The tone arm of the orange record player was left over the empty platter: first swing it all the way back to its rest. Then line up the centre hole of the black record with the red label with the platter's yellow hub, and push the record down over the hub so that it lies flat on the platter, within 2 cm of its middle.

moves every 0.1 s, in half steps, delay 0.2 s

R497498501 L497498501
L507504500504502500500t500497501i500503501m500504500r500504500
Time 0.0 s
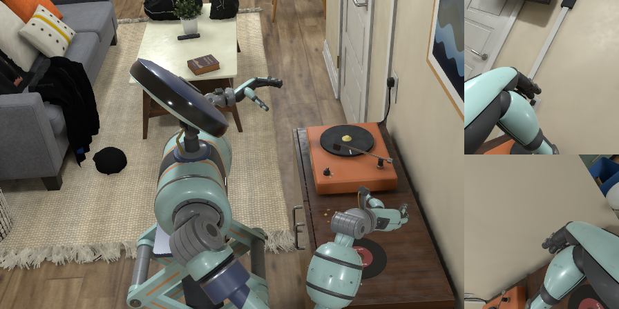C536 R579752530512525596589539478096t515488623i521606624m504606625r487607622e510785441 L513751676589528463454540421096t515512623i521394624m504394625r487393622e436813628

L523514497513504501500t500493501i500507501m500507500r500507500
L538524495524506503500t500490501i500510501m500510500r500510500
L550530495530508504500t500489500i500511500m500511500r500511500
L556532496532510505500t500489500i500510500m500511500r500511500
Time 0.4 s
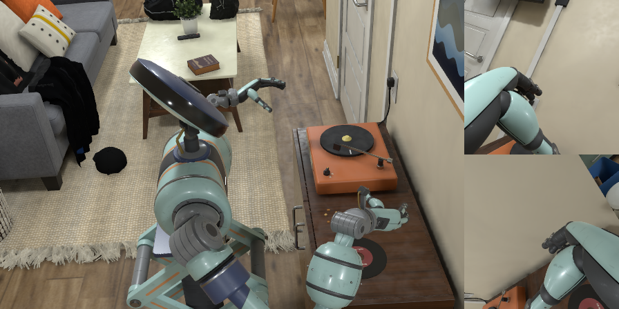C536 R579752530512526596589539478096t515488623i521606624m504606625r487607622e511785441 L517754675588531463452546425093t515507624i521400626m504399625r488398622e438813628

L559534496534510506500t500489500i500510500m500511500r500511500
L558536493535510505500t500489500i500510500m500511500r500511500
L558536493535510505500t500489500i500511500m500511500r500511500
L558534493534510506500t500494500i500507500r500507500
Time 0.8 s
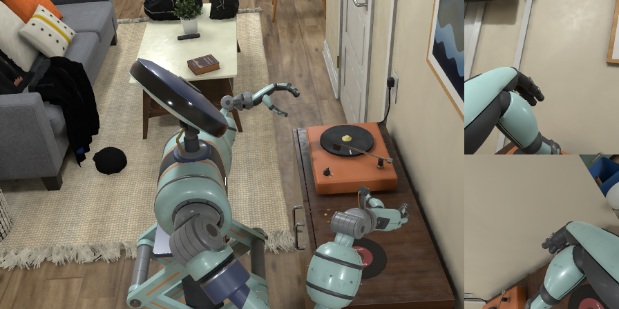C536 R579752530512526596589539478096t515488623i521606624m504606625r487607622e511785441 L530762674583544466445561443066t515494624i521413626m504412625r488412622e442813629

L558534493534510506500t500489499i500506499m500503499r500505500
L558534493535510505500t500501500i500501500m500501500r500501500
L558534493535510505500t500499500i500503500m500504500r500504500
L558534493534510506500t500499500i500501500m500500501r500503500e539494517
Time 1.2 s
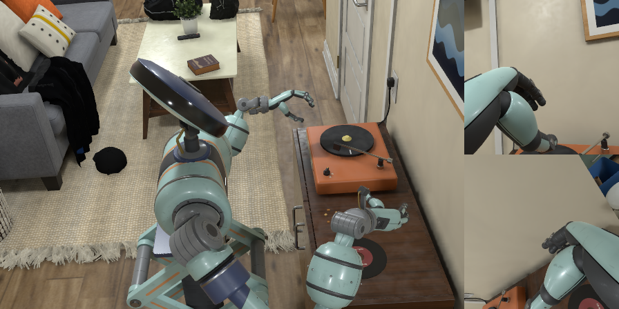C536 R579752530512526596589539478096t515488623i521606624m504606625r487607622e511785441 L543770673579555472438570465046t515483624i521423625m504421625r488421622e446813632

L558534493534510506500t501481497i500510499m500504499
L556534492533510504500t500499500i500501500m500501500
L554534493533508504500t500497500i500502500m500503500
L546526493528508503500t499508502i500496501m500500501
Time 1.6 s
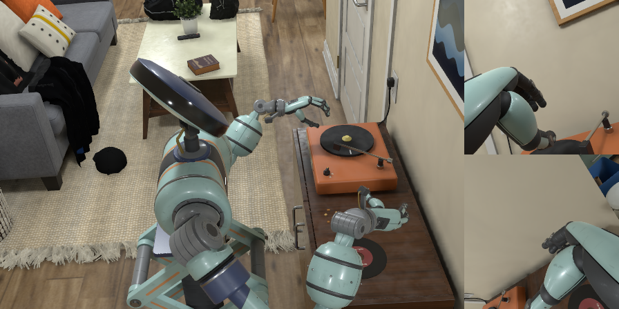C536 R579752530512526596589539478096t515488623i521606624m504606625r487607622e510785441 L557779671574565482433574489035t516475623i521428625m504424625r488424622e452811635

L534520495521506504500
L520512498512504503500t500503500
hold
hold
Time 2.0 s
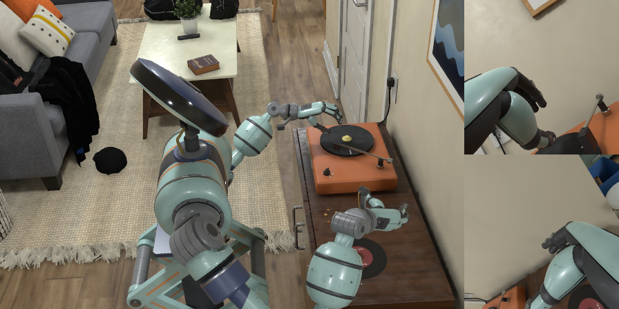C536 R579753530512526596589539478096t515488623i521606624m504606625r487607622e510785441 L566785670571569491431572507041t515481625i521425626m504425626r488424622e456810638

hold
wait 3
L496498500
hold
hold
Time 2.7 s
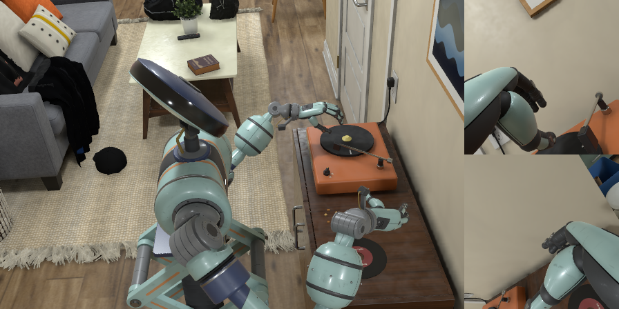C536 R579753530512526596589539478096t515488623i521606624m504606625r487607622e510785441 L567785670571570492431572508042t515481624i521425626m504425626r488424622e457809639

L500500500
L515516498499500497500
L530534497
L538544495500500496500
L536542491
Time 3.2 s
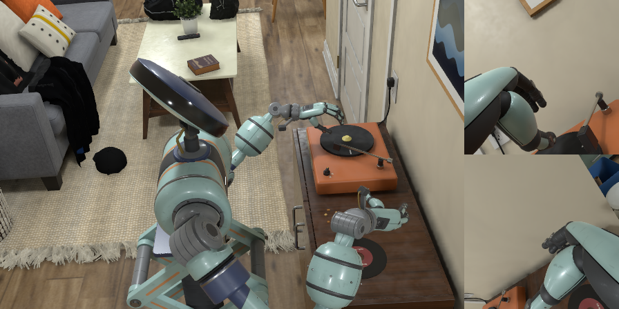C536 R579752530512526596589539478096t515488623i521606624m504606625r487607622e510785441 L568786670572569491431572508042t515481624i521425626m504425626r488424622e457810638

L517530480499500497500
L497516470
L486506466
L480500464
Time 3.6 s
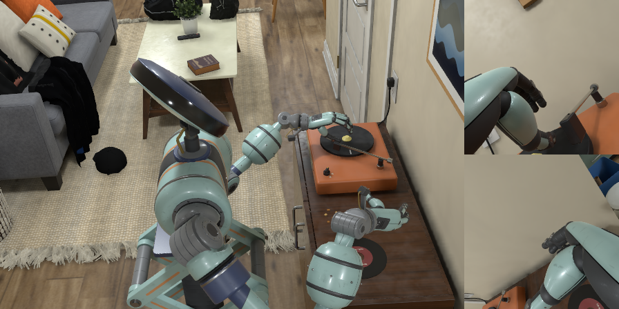C536 R579753530512526596589539478096t515488623i521606624m504606625r487607622e510785441 L575795668573567491433574508042t515481624i521425626m504425626r488424622e461812634

L480500464
L480500464
L481498465e500512472
L483498466e501512471
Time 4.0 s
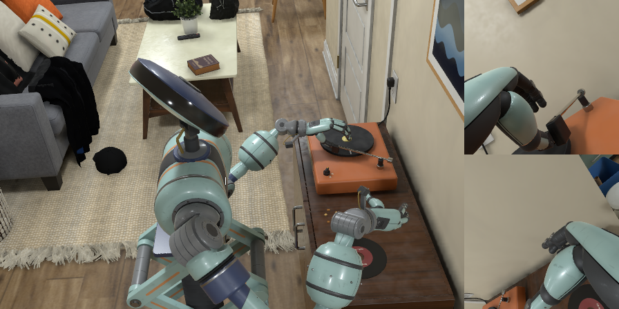C536 R579752530512526596589539478096t515488623i521606624m504606625r487607622e510785441 L572796660574567491433574508042t515481624i521425626m504425626r488424622e456814629

L486498466e498508476
L488498462
L488500462
L490500466e495504490
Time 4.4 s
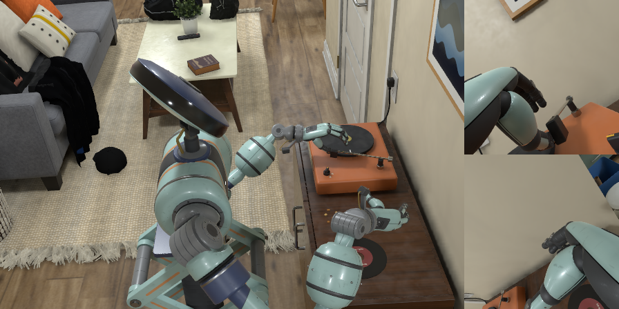C536 R579752530512526596589539478096t515488623i521606624m504606625r487607622e511785441 L569796652574567491433574508042t515481624i521425626m504425626r488424622e453816623

L494498480e499500502
Le507500504
hold
hold
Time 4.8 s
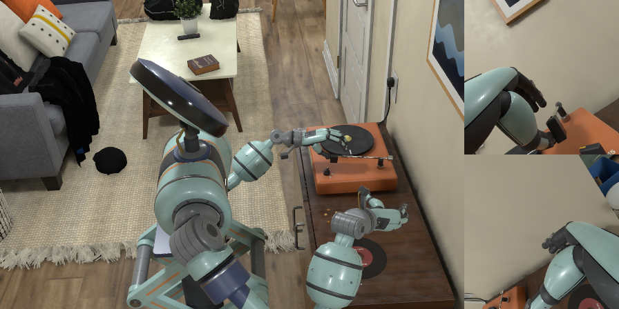C536 R579753530512526596589539478096t515488623i521606624m504606625r487607622e510785441 L567796645574567491433574508042t515481624i521425626m504425626r488424622e449817620

L499500497
L499500495
L498498492
L496498491e506500506
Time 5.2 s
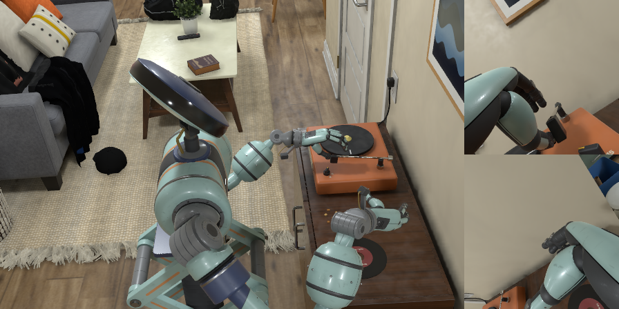C536 R579752530512526596589539478096t515488623i521606624m504606625r487607622e510785441 L567796645574567491433574508042t515481624i521425626m504425626r488424622e449817620

L496498491e499496513
L497498493e501496514
L498500492e505498508
L497500489e509502501
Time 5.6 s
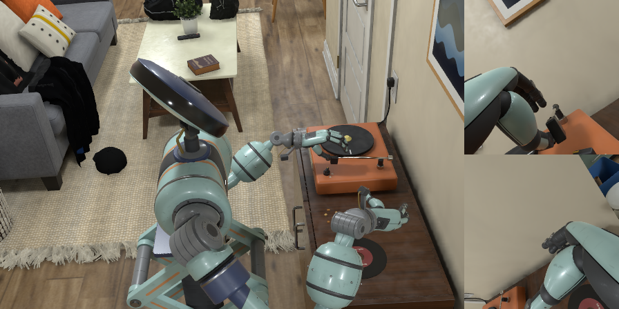C536 R579752530512526596589539478096t515488623i521606624m504606625r487607622e511785441 L567796643574567491433574508042t514481624i521425626m504425626r488424622e448817621

L497498501t503500501e518502501
Lt505500501
Lt505500501
L497498501t504499500
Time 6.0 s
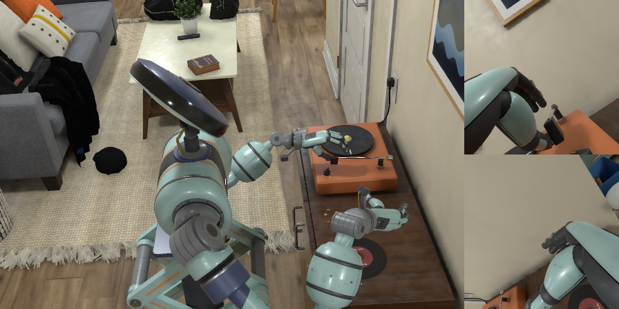C536 R579753530512526596589539478096t515488623i521606624m504606625r487607622e510785441 L567796642574567491433574508042t513482624i521425626m504425626r488424622e446816622

Lt505499500
hold
L499490502t502497500i500504500m500504500r500503500
L498468508i500503500m500501500r500505500
L497450501t502484497i500509498m500505498
L497450475500506500500t503470491i500517495m500509497
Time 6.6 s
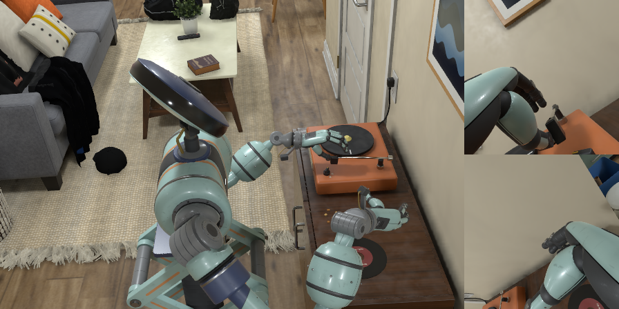C536 R579752530512526596589539478096t515488623i521606624m504606625r487607622e511785441 L567795643574567491433574508041t514482625i521425626m504425626r488425622e447816622

L497464442500512500500t503466488i499520494m500511497
L498492415502518501500t499509502i500496501m500499501e520506482
L497514400502522501500m500496502e511508470
L498522396500522500500e509508470
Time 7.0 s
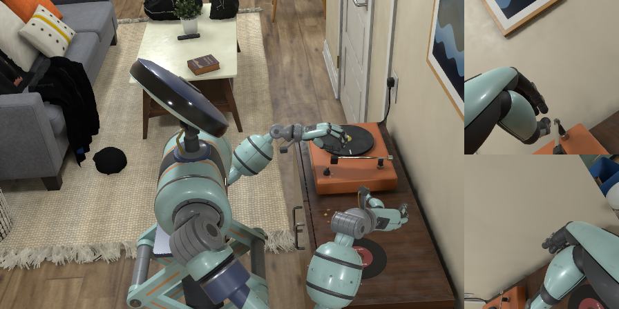C536 R579752530512526596589539478096t515488623i521606624m504606625r487607622e511785441 L567786637573567488434574511002t517455618i521442622m504434623r488429622e450816625

L499524397499522502500e504504486
L499524397499522502500e503500507
L499522397502522501500
L499524397501522503500
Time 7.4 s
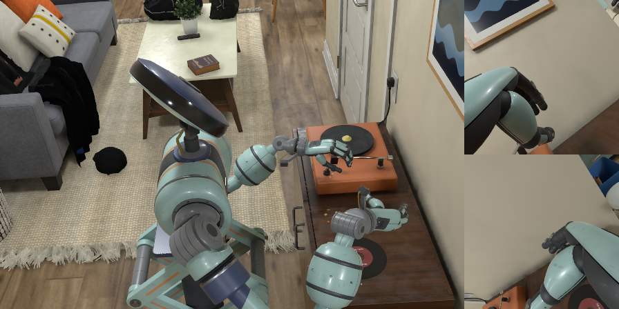C536 R579753530512526596589539478096t515488623i521606624m504606625r487607622e510785441 L567790614569568477436573522030t515475624i521431625m504430625r488429622e449817619

L500520395499522502500
L500522395500522500500e528500503
L499522397500522500500
L499524397501522503500
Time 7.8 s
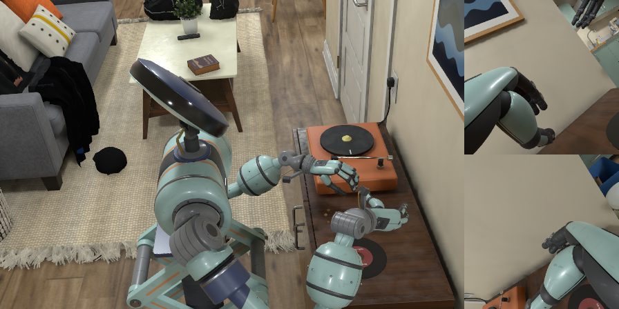C536 R579753530512526596589539478096t515488623i521606624m504606625r487607622e511785441 L567795590564569466439572533031t515476624i521431625m504430625r488429622e449818617

L502522396501522503500e547500496
L501522398499522502500e551498501
L500524407500520500500e548502487
L500532418500518500500e541502483
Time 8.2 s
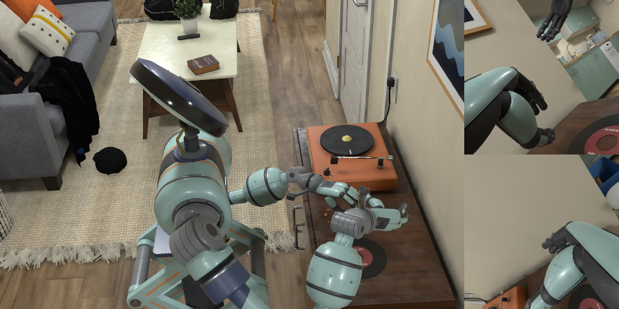C536 R579752530512526596589539478096t515488623i521606624m504606625r487607622e510785441 L567801566556570456445571544031t515476624i521431625m504430625r488429622e454818616

L500540439500514500500e535496505
L497544470e524492526
L497540493e516494524
L499520502
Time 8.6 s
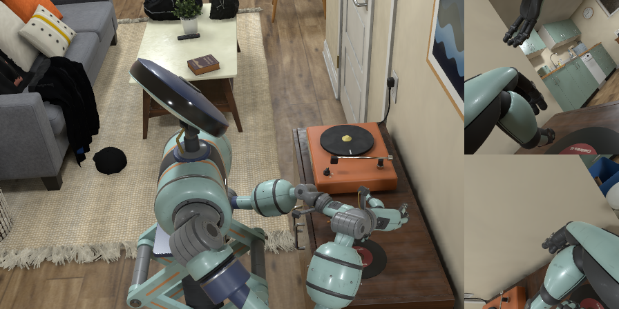C536 R579752529512525596589539478096t515488623i521606624m504606625r487607622e510785441 L567808548550571450451571551031t515476624i521431625m504430625r488429622e460818615

L497504501
hold
hold
L499498502
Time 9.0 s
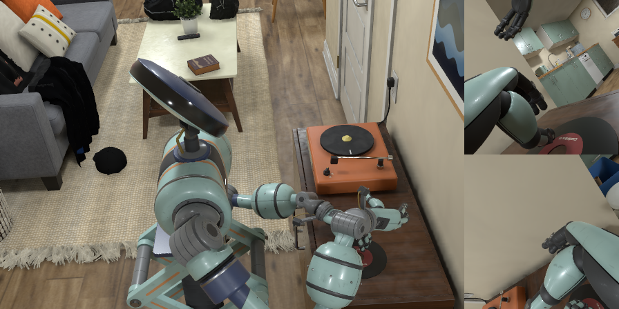C536 R579753530512526596589539478096t515488623i521606624m504606625r487607622e510785441 L567814547549571449451571551031t515476624i521431625m504430625r488429622e460817618

L499502502
L502506501
L502508501
L502506504
L501504503
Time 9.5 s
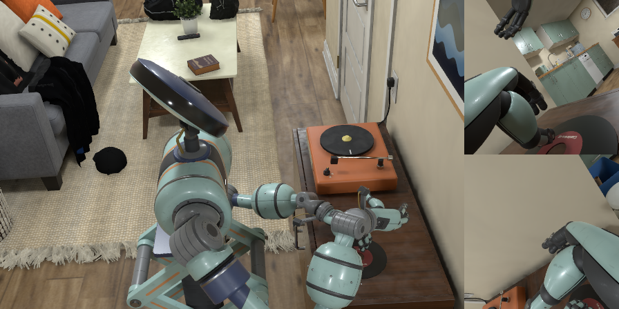C536 R579752530512526596589539478096t515488623i521606624m504606625r487607622e510785441 L567815547549571449451571551031t515476624i521431625m504430625r488429622e460817619

L501506503
L501508503
L502506504
L502506501
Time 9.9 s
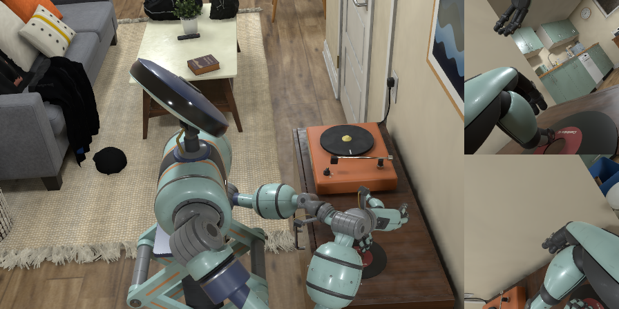C536 R579752530512526596589539478096t515488623i521606624m504606625r487607622e510785441 L568817548549571449451571551031t515476624i521431625m504430625r488429622e461817620

L502506501
L501506503
L501506503
L499508502
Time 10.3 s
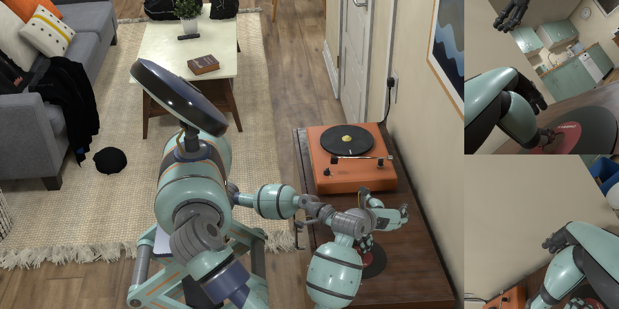C536 R579752530512526596589539478096t515488623i521606624m504606625r487607622e510785441 L569819548549571449451571551031t515476624i521431625m504430625r488429622e461817621

L498508499
L497510498
L497496501
L497494501
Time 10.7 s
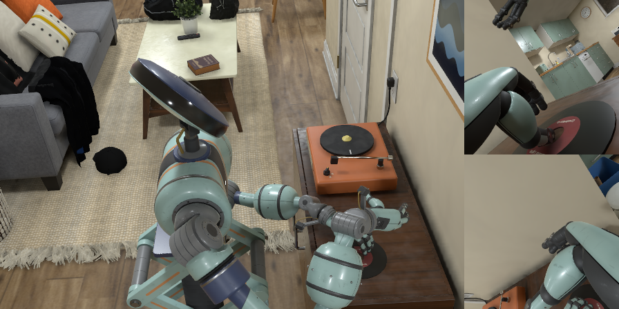C536 R579752530512526596589539478096t515488623i521606624m504606625r487607622e510785441 L570820549549570449451571551030t515475624i521431625m504430625r488429622e461816622

hold
hold
hold
L498498499
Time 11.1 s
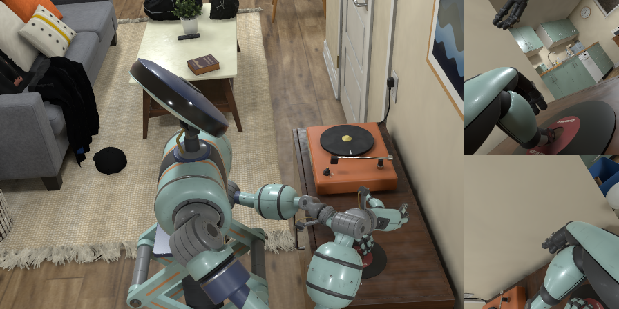C536 R579752530512526596589539478096t515488623i521606624m504606625r487607622e510785441 L570820549549571449451571551030t515476624i521431625m504430625r488429622e461816622

hold
L492498502
L481500507
L470500515
L463500519
L460498520
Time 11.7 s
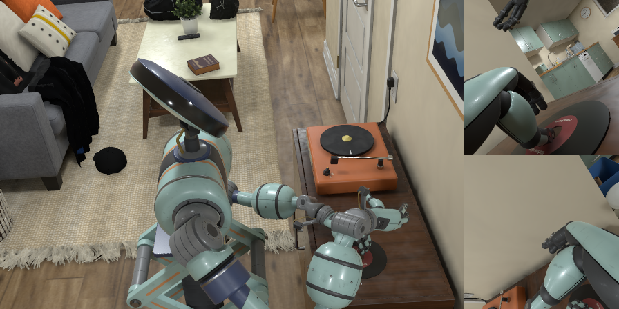C536 R579753530512526596589539478096t515488623i521606624m504606625r487607622e510785441 L567820550549571449451571551030t515475624i521431625m504430625r488429622e460816623

L459498522
L460498523
L461500521
L460500520
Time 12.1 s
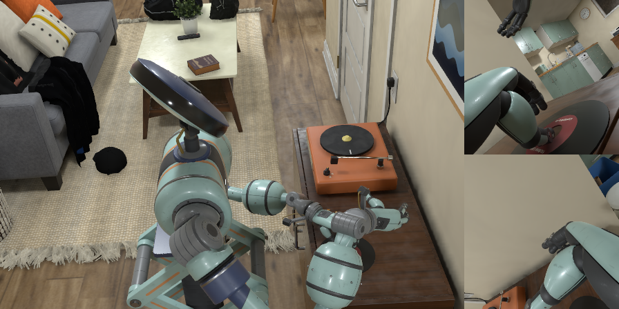C536 R579752530512526596589539478096t515488623i521606624m504606625r487607622e510785441 L559820555549571449451571551030t515476624i521431625m504430625r488429622e452814628

L459498522
L459498522e478486522
L460500520
L460500520
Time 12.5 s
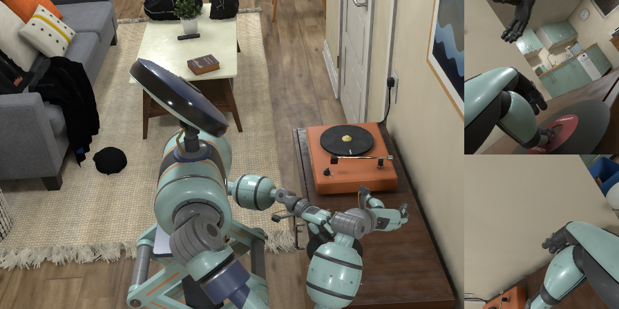C536 R579752530512526596589539478096t515488623i521606624m504606625r487607622e510785441 L550820560549571449451571551030t515476624i521431625m504430625r488429622e444811635

L460498520
L465500519
L475500515
L486498508
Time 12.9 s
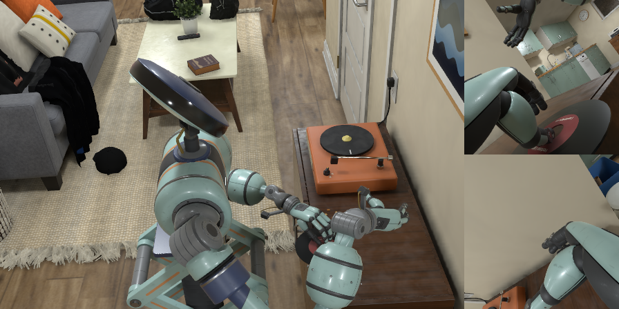C536 R579752530512526596589539478096t515488623i521606624m504606625r487607622e510785441 L542820564549571449451571551030t515476624i521431625m504430625r488429622e436805642

hold
hold
L495486501
L488472504
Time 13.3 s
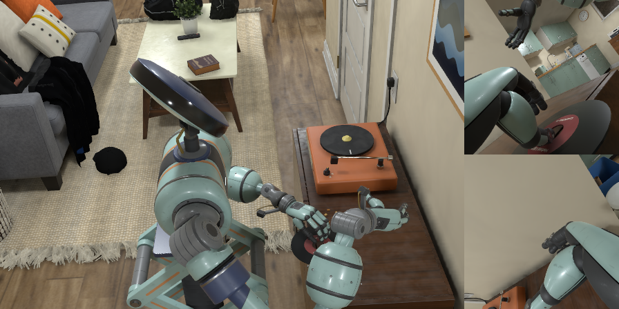C536 R579753530512526596589539478096t515488623i521606624m504606625r487607622e510785441 L539820565549571449451571551031t515476624i521431625m504430625r488429622e433803645

L475474511496500495500e495488516
L464486518492500490500e483476525
L457496521489500491500e457488493
L456500522487500487500e436510447
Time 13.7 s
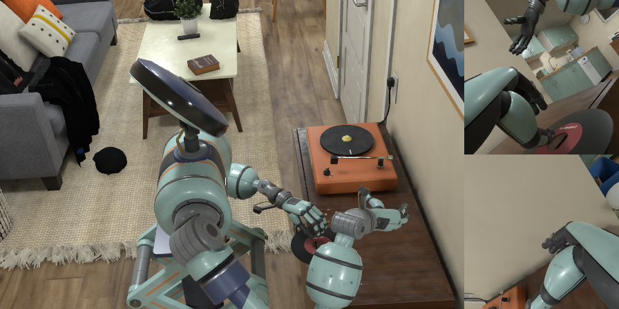C536 R579753530512526596589539478096t515488623i521606624m504606625r487607622e510785441 L536816567551568448453573549031t515476624i521431625m504430625r488429622e431801647

L454504521484500483500e431520421
L454508521483500482500e442518414
L448510524479500480500
L443516529477500477500
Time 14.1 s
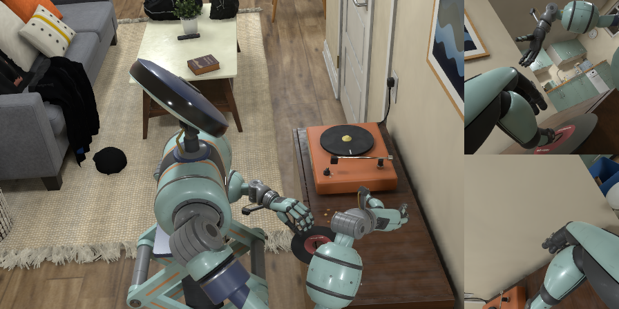C536 R579753530512526596589539478096t515488623i521606624m504606625r487607622e511785441 L527816572557557441460582541031t515476624i521431625m504430625r488429622e415799637

L453526523477500477500
L469534516477500477500
L482540510477502477500
L489540507478502478500
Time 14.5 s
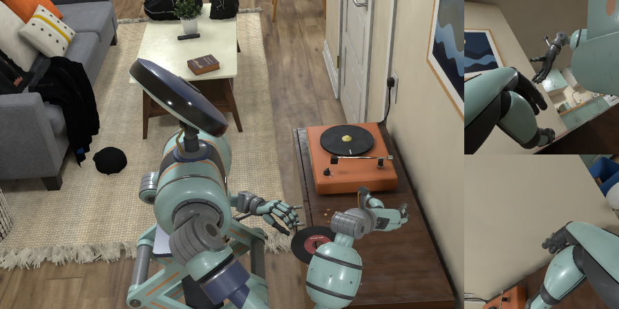C536 R579752530512526596589539478096t515488623i521606624m504606625r487607622e510785441 L516819577565535433475593525031t515476624i521431625m504430625r488429622e403801616

L492534505483500482500
L493524503487500487500
L497512501
L498502499
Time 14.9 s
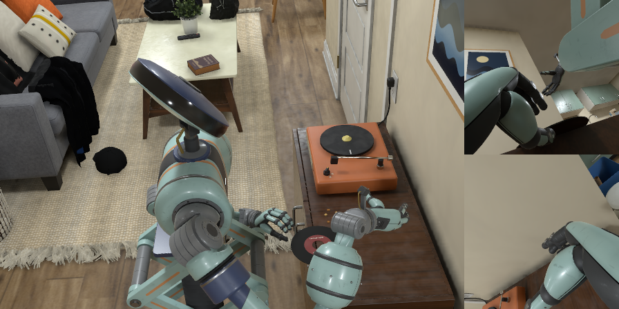C536 R579753530512526596589539478096t515488623i521606624m504606625r487607622e510785441 L514827578569514429490599510031t515476624i521431625m504430625r488429622e409807607

Le512506512
hold
hold
L510500495t500499500m500501500r500502500
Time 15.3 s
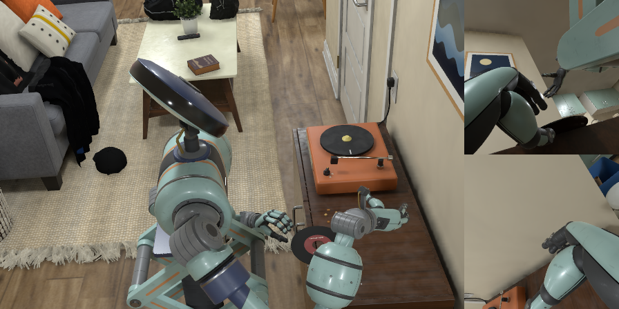C536 R579753530512526596589539478096t515488623i521606624m504606625r487607622e510785441 L514827578569512429492599509031t515476624i521431625m504430625r488429622e411808607

L523500488t500496500i500503500m500505500r500505500
L528500484r500505500
L527498486t500496500m500505500r500505500
L527498486t500497500i500503500m500505500r500505500
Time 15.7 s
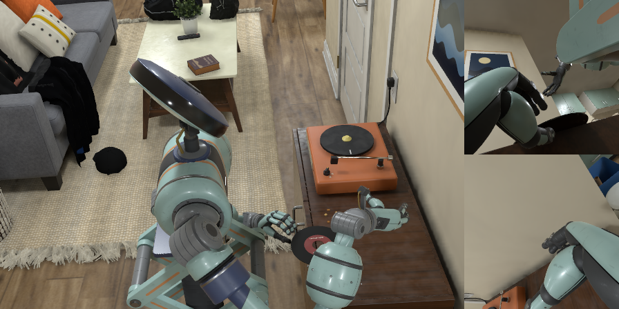C536 R579752530512526596589539478096t515488623i521606624m504606625r487607622e511785441 L518828577569512429492599509027t515474624i521432625m504433625r488432622e413809607

L524498487t500497500i500503500m500505500r500505500
L514500492t500497500m500505500r500505500
Lt500497500i500503500m500505500r500505500
Lt500497500i500503500m500505500r500505500
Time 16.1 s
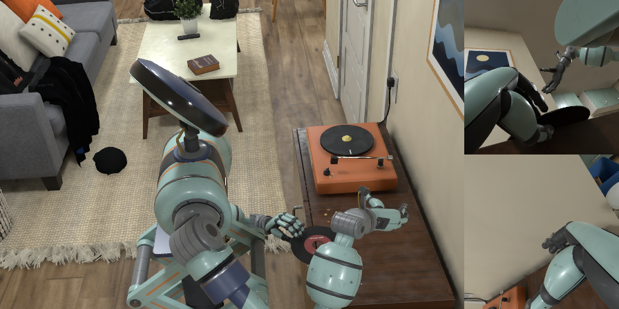C536 R579752530512526596589539478096t515488623i521606624m504606625r487607622e511785441 L524827574569512429492599509018t515470624i521436625m504439625r488438622e417811605

Lt499497500i500503500m500505500r500505500
L497498501t499496500i500503500m500505500r500505500
Li500503500m500505500r500505500
Lt500496500i500503500m500504500r500504500
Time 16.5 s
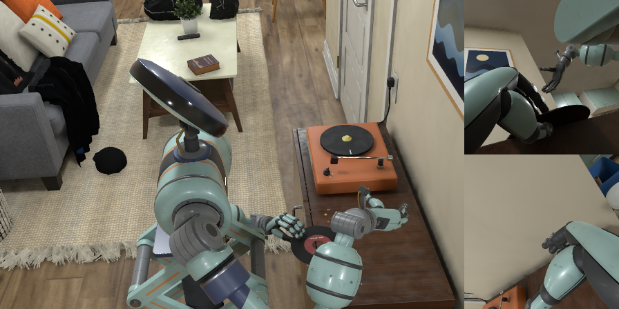C536 R579752530512526596589539478096t515488623i521606624m504606625r487607622e511785441 L524828574569513429491599509010t515467624i521439625m504445625r488444622e418812605

Lt500496500i500504500
Lt500501500m500500499
Lt500501500i500504500m500500499
Li500504501
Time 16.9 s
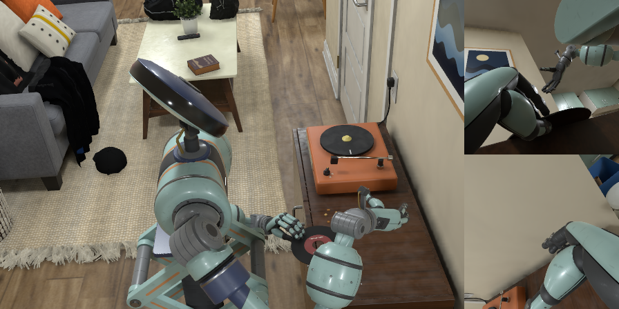C536 R579752530512526596589539478096t515488623i521606624m504606625r487607622e511785441 L524827574569513429491599509003t515464625i521443625m504448626r487448622e418812605

Li500504500
L497496501498500499500t500498500
L497482501498500496500t501491498i500504498m500502499r500502499
L499464502498500492500t502483495i500506497m500504498r500503499e510504506
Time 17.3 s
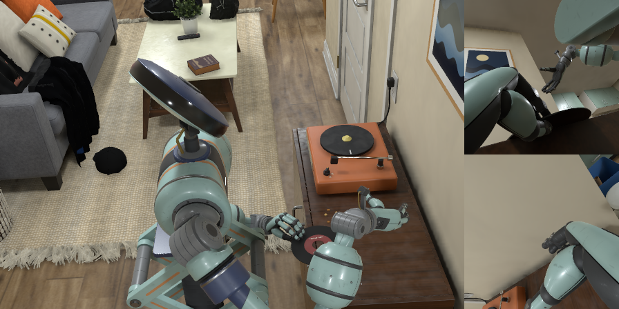C536 R579752530512526596589539478096t515488623i521606624m504606625r487607622e511785441 L524827574569512429492599509003t515465624i521447626m504448625r488448622e418812605

L501450505497500489500t502479492i499509496m500506498e509502508
L503444511497498489500t502482493i499510496m500506498r501503499e509504505
L509438524497494489500i499511495m501506497e508504507
L513432536498490492500i499512495
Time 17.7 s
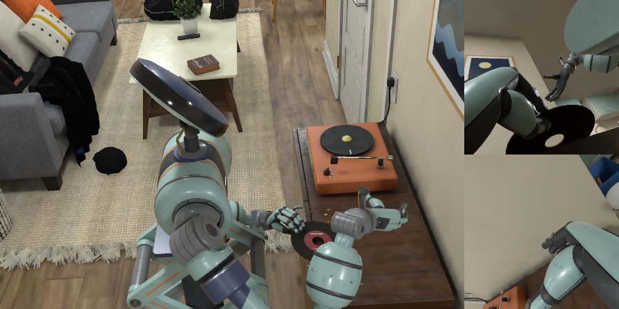C536 R579752530512526596589539478096t515488623i521606624m504606625r487607622e510785441 L524819575570507429498600507000t515460624i521448625m504449625r487450621e417811606

L515432542499490495500t501484493i499513494
L516436540499490495500
L513448533499490495500
L509462524e516506512
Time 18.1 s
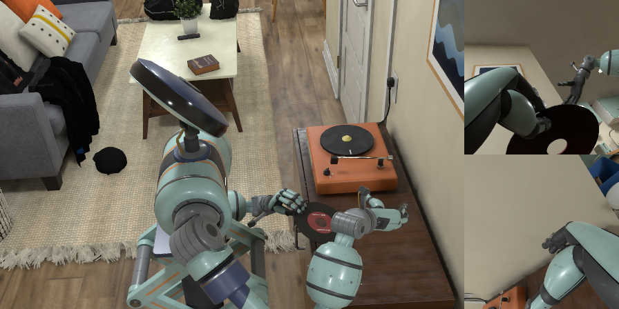C536 R579752530512526596589539478096t515488623i521606624m504606625r487607622e511785441 L527804583575503433502600506000t516460624i521448625m505450625r488451621e416810607

L503480514499496497500e516506512
hold
hold
hold
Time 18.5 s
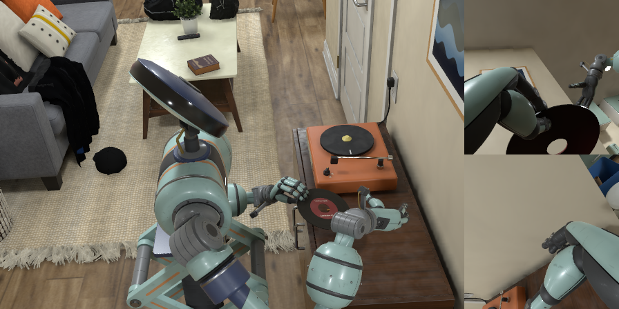C536 R579753530512526596589539478096t515488623i521606624m504606625r487607622e511785441 L530797587577501437504600506000t516461623i521448625m505450625r488451621e416810609

hold
L504484516500492500500
L513466536501482498500
L518454551503472499500
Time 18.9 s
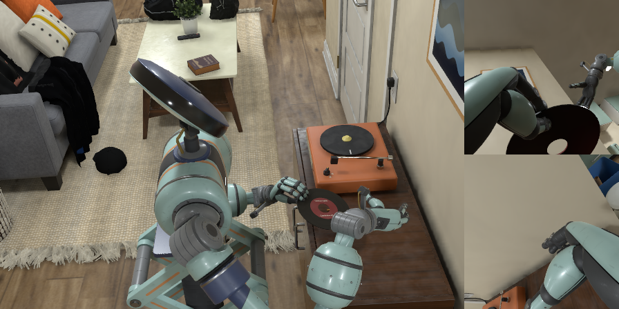C536 R579753530512526596589539478096t515488623i521606624m504606625r487607622e511785441 L530797588578500437504600506000t516461623i521448625m505450625r488451621e416810608

L524448561503466499500
L526450569501466498500e521510496
L529454576501466498500e529514501
L533464581501464498500e539518501
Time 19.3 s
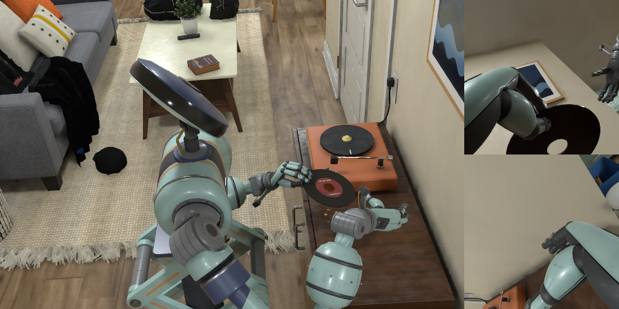C536 R579752530512526596589539478096t515488623i521606624m504606625r487607622e511785441 L535787601590501456503600509000t516461623i521448625m505450624r488451621e415811605

L535474585501464498500t500484494
L536484587503466499500
L535494589503468499500e559522507
L537498590501468498500e563520512
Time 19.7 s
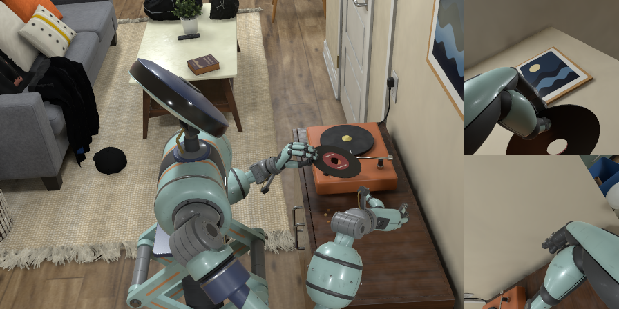C536 R579752530512526596589539478096t515488623i521606624m504606625r487607622e510785441 L544780620598501481501599511000t516461623i521448625m505450624r488451621e421813605

L539500589501468498500
L538500588500470500500
L538502588500470500500
L537502590503470499500e577510516
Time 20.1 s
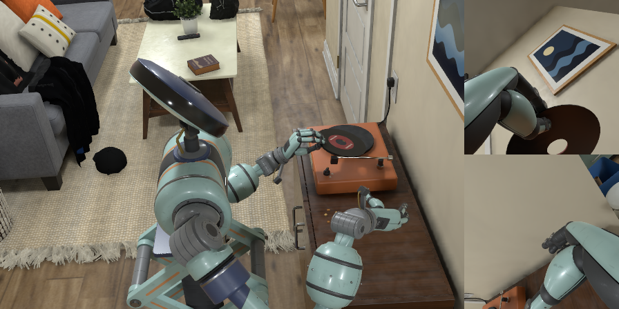C536 R579752530512526596589539478096t515488623i521606624m504606625r487607622e511785441 L553780641600500504499599512000t516461624i521448625m505450624r488451621e432817606

L538502588503470499500e576508518
L535510582502472501500
L530522570501476503500
L519536546500482504500
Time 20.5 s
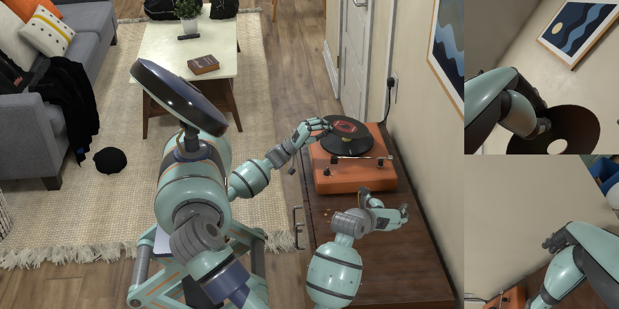C536 R579753530512526596589539478096t515488623i521606624m504606625r487607622e510785441 L562781662597500526497599513000t516461624i521448625m505450624r488451621e446819608

L509550524497490505500
L502552508496496507500e514500497
L499548502495498511500
L497538501495500516500
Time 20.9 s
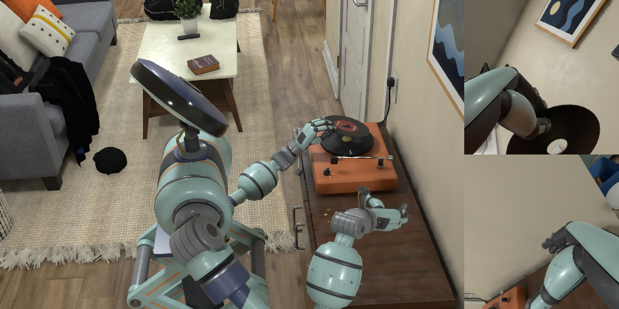C536 R579753530512526596589539478096t515488623i521606624m504606625r487607622e511785441 L566790671593504536492599511000t516461624i521448625m505450624r488451621e456820607

L497526498493500519500
L498518499492500521500
L498516499492500521500
L497514501490500520500
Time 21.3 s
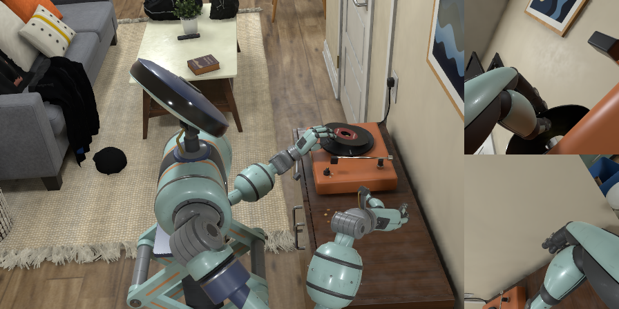C536 R579752530512526596589539478096t515488623i521606624m504606625r487607622e511785441 L566799671592517536479598507000t516461624i521449625m505450624r488451621e451819608

L499516502490500520500
L500514500493502519500
L500512500495502516500
L497506501497500510500
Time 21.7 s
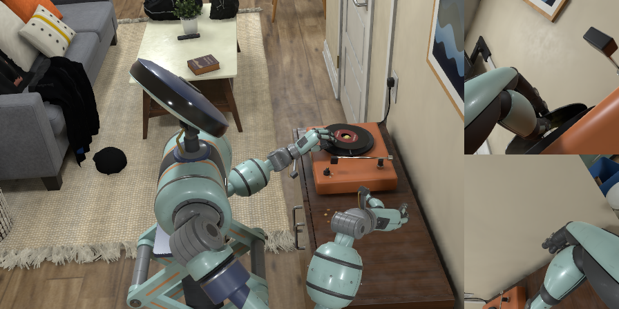C536 R579752530512526596589539478096t515488623i521606624m504606625r487607622e511785441 L566803671588533535464593501000t516462624i521449624m505450624r488451621e443817616

Lt500482493i499510496r499500500
hold
hold
L500500500t500491497i499505498m500502499r500501500
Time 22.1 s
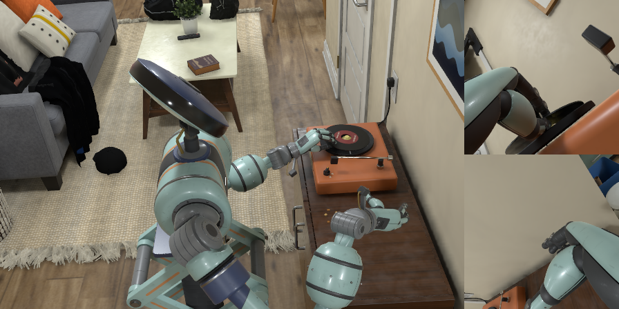C536 R579752530512526596589539478096t515488623i521606624m504606625r487607622e511785441 L566804671586539534459591499000t515462624i522449625m505450624r488452621e439815623

L501498503t499500500i499500500m500501500r501500500
L502498504t500501500m500499500r501499500
L502498504i500499500m500499500
L501498503t500501500m500499500r500498500
L499496502t500501500i501498500m500498500r500498500
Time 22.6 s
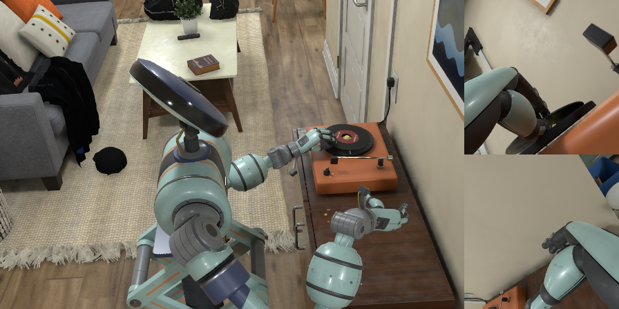C536 R579752530512526596589539478096t515488623i521606624m504606625r487607622e511785441 L566804672586539534459591499000t516463624i521448625m505449624r488451621e439815624

L498496499t500505500i501494500m500494500r500494500
L497494498t500506500i500491500m500491501r500491500
L493494496498500499500t499506500i499493501r499490501
L489496491496500502500t499506500
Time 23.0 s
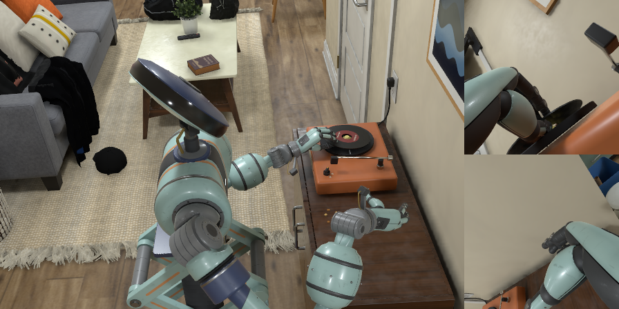C536 R579753530512526596589539478096t515488623i521606624m504606625r487607622e511785441 L567803672585539534458591499006t515465624i522444625m505445624r488447621e439814625

L484498488495498504500
L479498485494498506500
L475500480493498508500
L473498479493498508500m499499500
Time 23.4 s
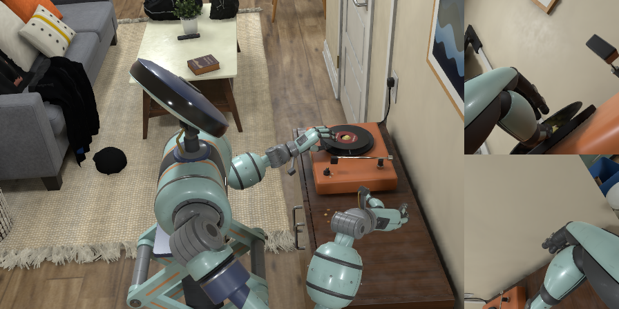C536 R579752530512526596589539478096t515488623i521606624m504606625r487607622e511785441 L564803670584542533457590496015t514469624i521439626m505440625r487439622e436813626

L475498480493498508500
L478498482494500506500t501501501
L486498489t501497501
Lt501496500
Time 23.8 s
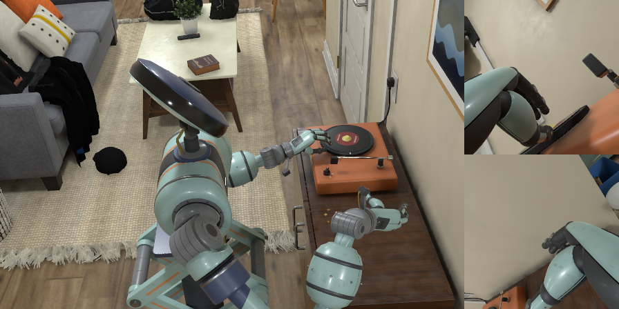C536 R579752530512526596589539478096t515488623i521606624m504606625r487607622e511785441 L559803665581549532451587491018t514472624i521439626m504439625r487439622e427809630

Lt500496500
hold
L500494500499498502500t500501500i500498500m500499500r500498500
L507476504494498506500t500505500i500495500m500495500r500494500e514470569
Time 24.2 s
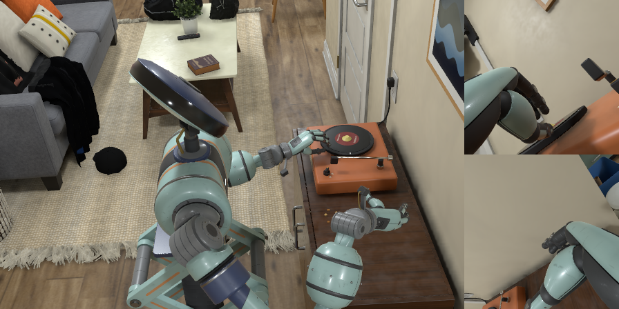C536 R579753530512526596589539478096t515488623i521606624m504606625r487607622e511785441 L558803664581550531451586490015t515468625i521439626m504439625r487439622e425808630

L514460511489498510500t500508500i500492500m500492500r500491500e519440612
L526468523489496510500t500510500i500490500m500489500r500489500e538436614
L536484533493496508500t500510500i500490500m500490500r500491500e554446596
L542492542494498506500r500494500e562452579
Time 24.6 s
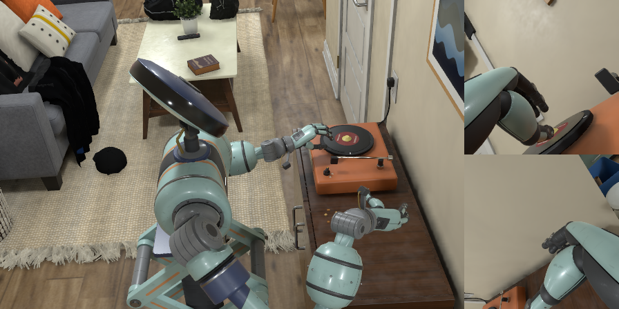C536 R579752530512526596589539478096t515488623i521606624m504606625r487607622e510785441 L560798666578555530446583485026t515473625i521433626m504433625r487432622e425801643

L543494545494498506500e565452570
L541496544494498506500t500501500e566452561
L541498541494498506500e566454554
L533504534495498504500e561462539
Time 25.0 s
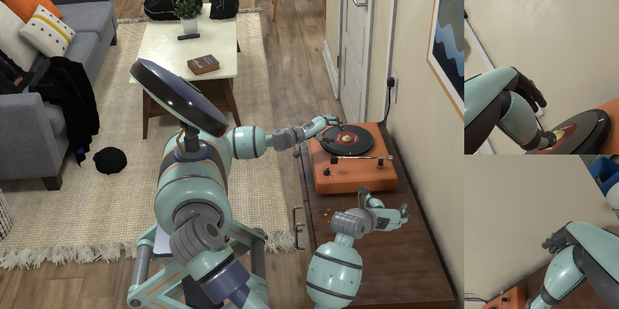C536 R579753530512526596589539478096t515488623i521606624m504606625r487607622e511785441 L570797675574561529443579480042t515482625i521425626m504425625r487425622e434789660

L522512525495498504500e549482520
L511514513e535502505
L501514503
L497512498
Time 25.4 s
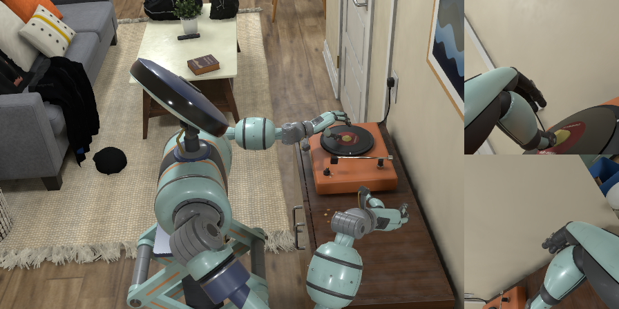C536 R579752530512526596589539478096t515488623i521606624m504606625r487607622e510785441 L577799682571564528440577476042t515482625i521425626m504425625r487424622e443782668

L497510498
hold
L497504501t500503500
Lt500504500
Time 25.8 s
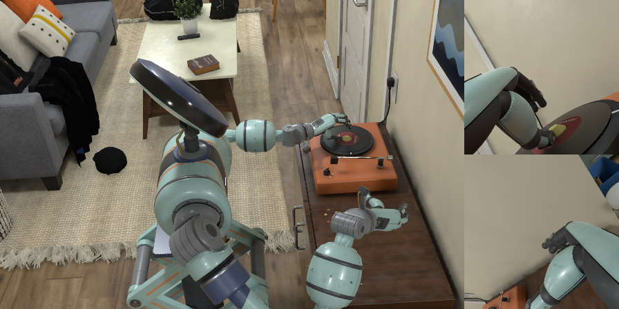C536 R579752530512526596589539478096t515488623i521606624m504606625r487607622e511785441 L577801682571564528440577476039t515479624i521425626m504425625r487424622e443784667

Lt500505500
L497498501t500506501r500499500
L497480501t499511501i500496500m500496500r500496500
L493458500t499516500i500493500m500493500r500492500
L480438495502500497500i500490500m500490500r500490500
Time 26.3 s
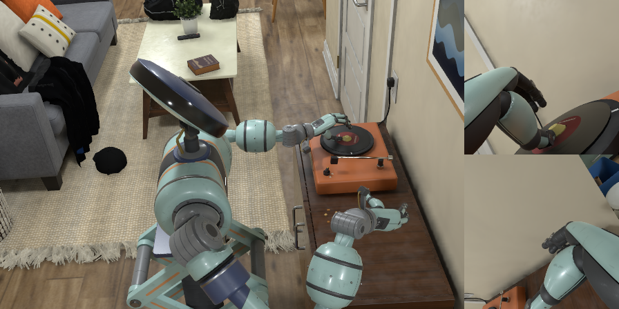C536 R579752530512526596589539478096t515488623i521606624m504606625r487607622e511785441 L577801682571564528440577476040t515479624i521425626m504425625r487424622e443783667

L467426489503500495500t500509500i500489500m500489500r500489500
L457422483502500492500t501508500i500489500m500488500r500489500e482450522
L451422480502500492500t501509500i500489499m501488499r500489500e476458516
L453424481502500492500t500510500i500489500m501489500r500489500e477474507
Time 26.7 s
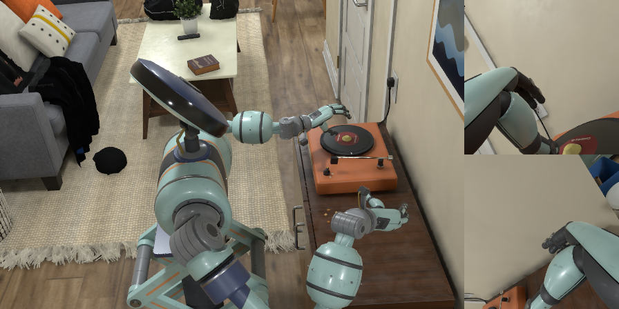C536 R579752530512526596589539478096t515488623i521606624m504606625r487607622e511785441 L574789681573563529442578477065t514494624i521415626m503415626r487414622e440775672

L455430482502500492500t500511499m500489500r500490500e479482504
L463442487503500495500t500509498i500490498m500490500r500490499e488484504
L473458491502500497500t500506499e501488505
L484478495i500495499e512492507
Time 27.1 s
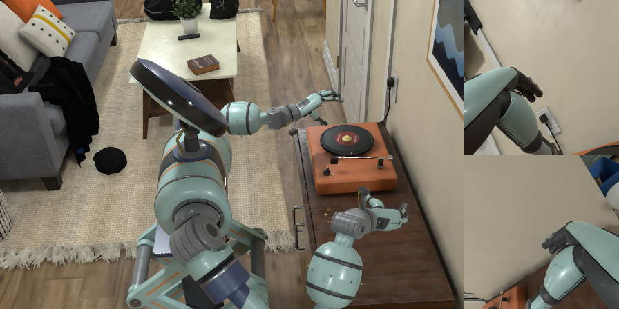C536 R579752530512526596589539478096t515488623i521606624m504606625r487607622e510785441 L564772677576558530446582479091t515506624i521400626m504400626r487400622e430768673

L494492499e518494509
Le523496509
hold
hold
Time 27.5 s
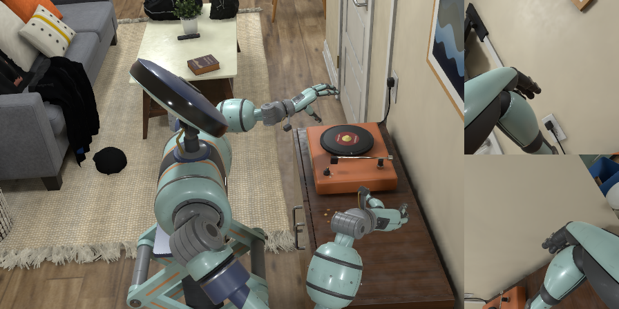C536 R579752530512526596589539478096t515488623i521606624m504606625r487607622e511785441 L560767676577556530448583479096t515512623i521394624m504394625r487394621e427767672

hold
hold
hold
hold
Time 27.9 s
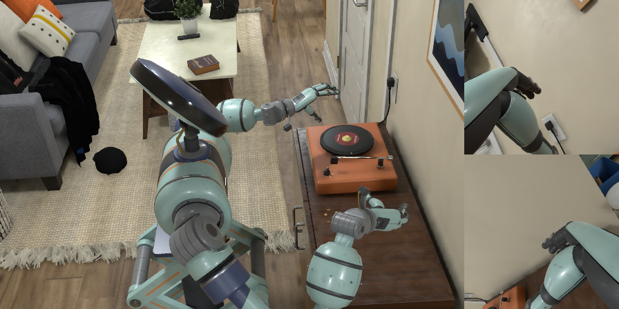C536 R579753530512526596589539478096t515488623i521606624m504606625r487607622e510785441 L561767676577556530448583480096t515512623i521394624m504394625r487394621e427768672

hold
hold
hold
hold
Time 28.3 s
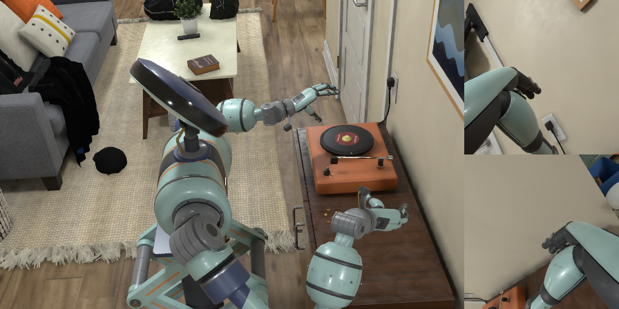C536 R579752530512526596589539478096t515488623i521606624m504606625r487607622e510785441 L561767676577556530448583480096t515512623i521394624m504394625r487394621e427768672

hold
hold
hold
hold
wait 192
done
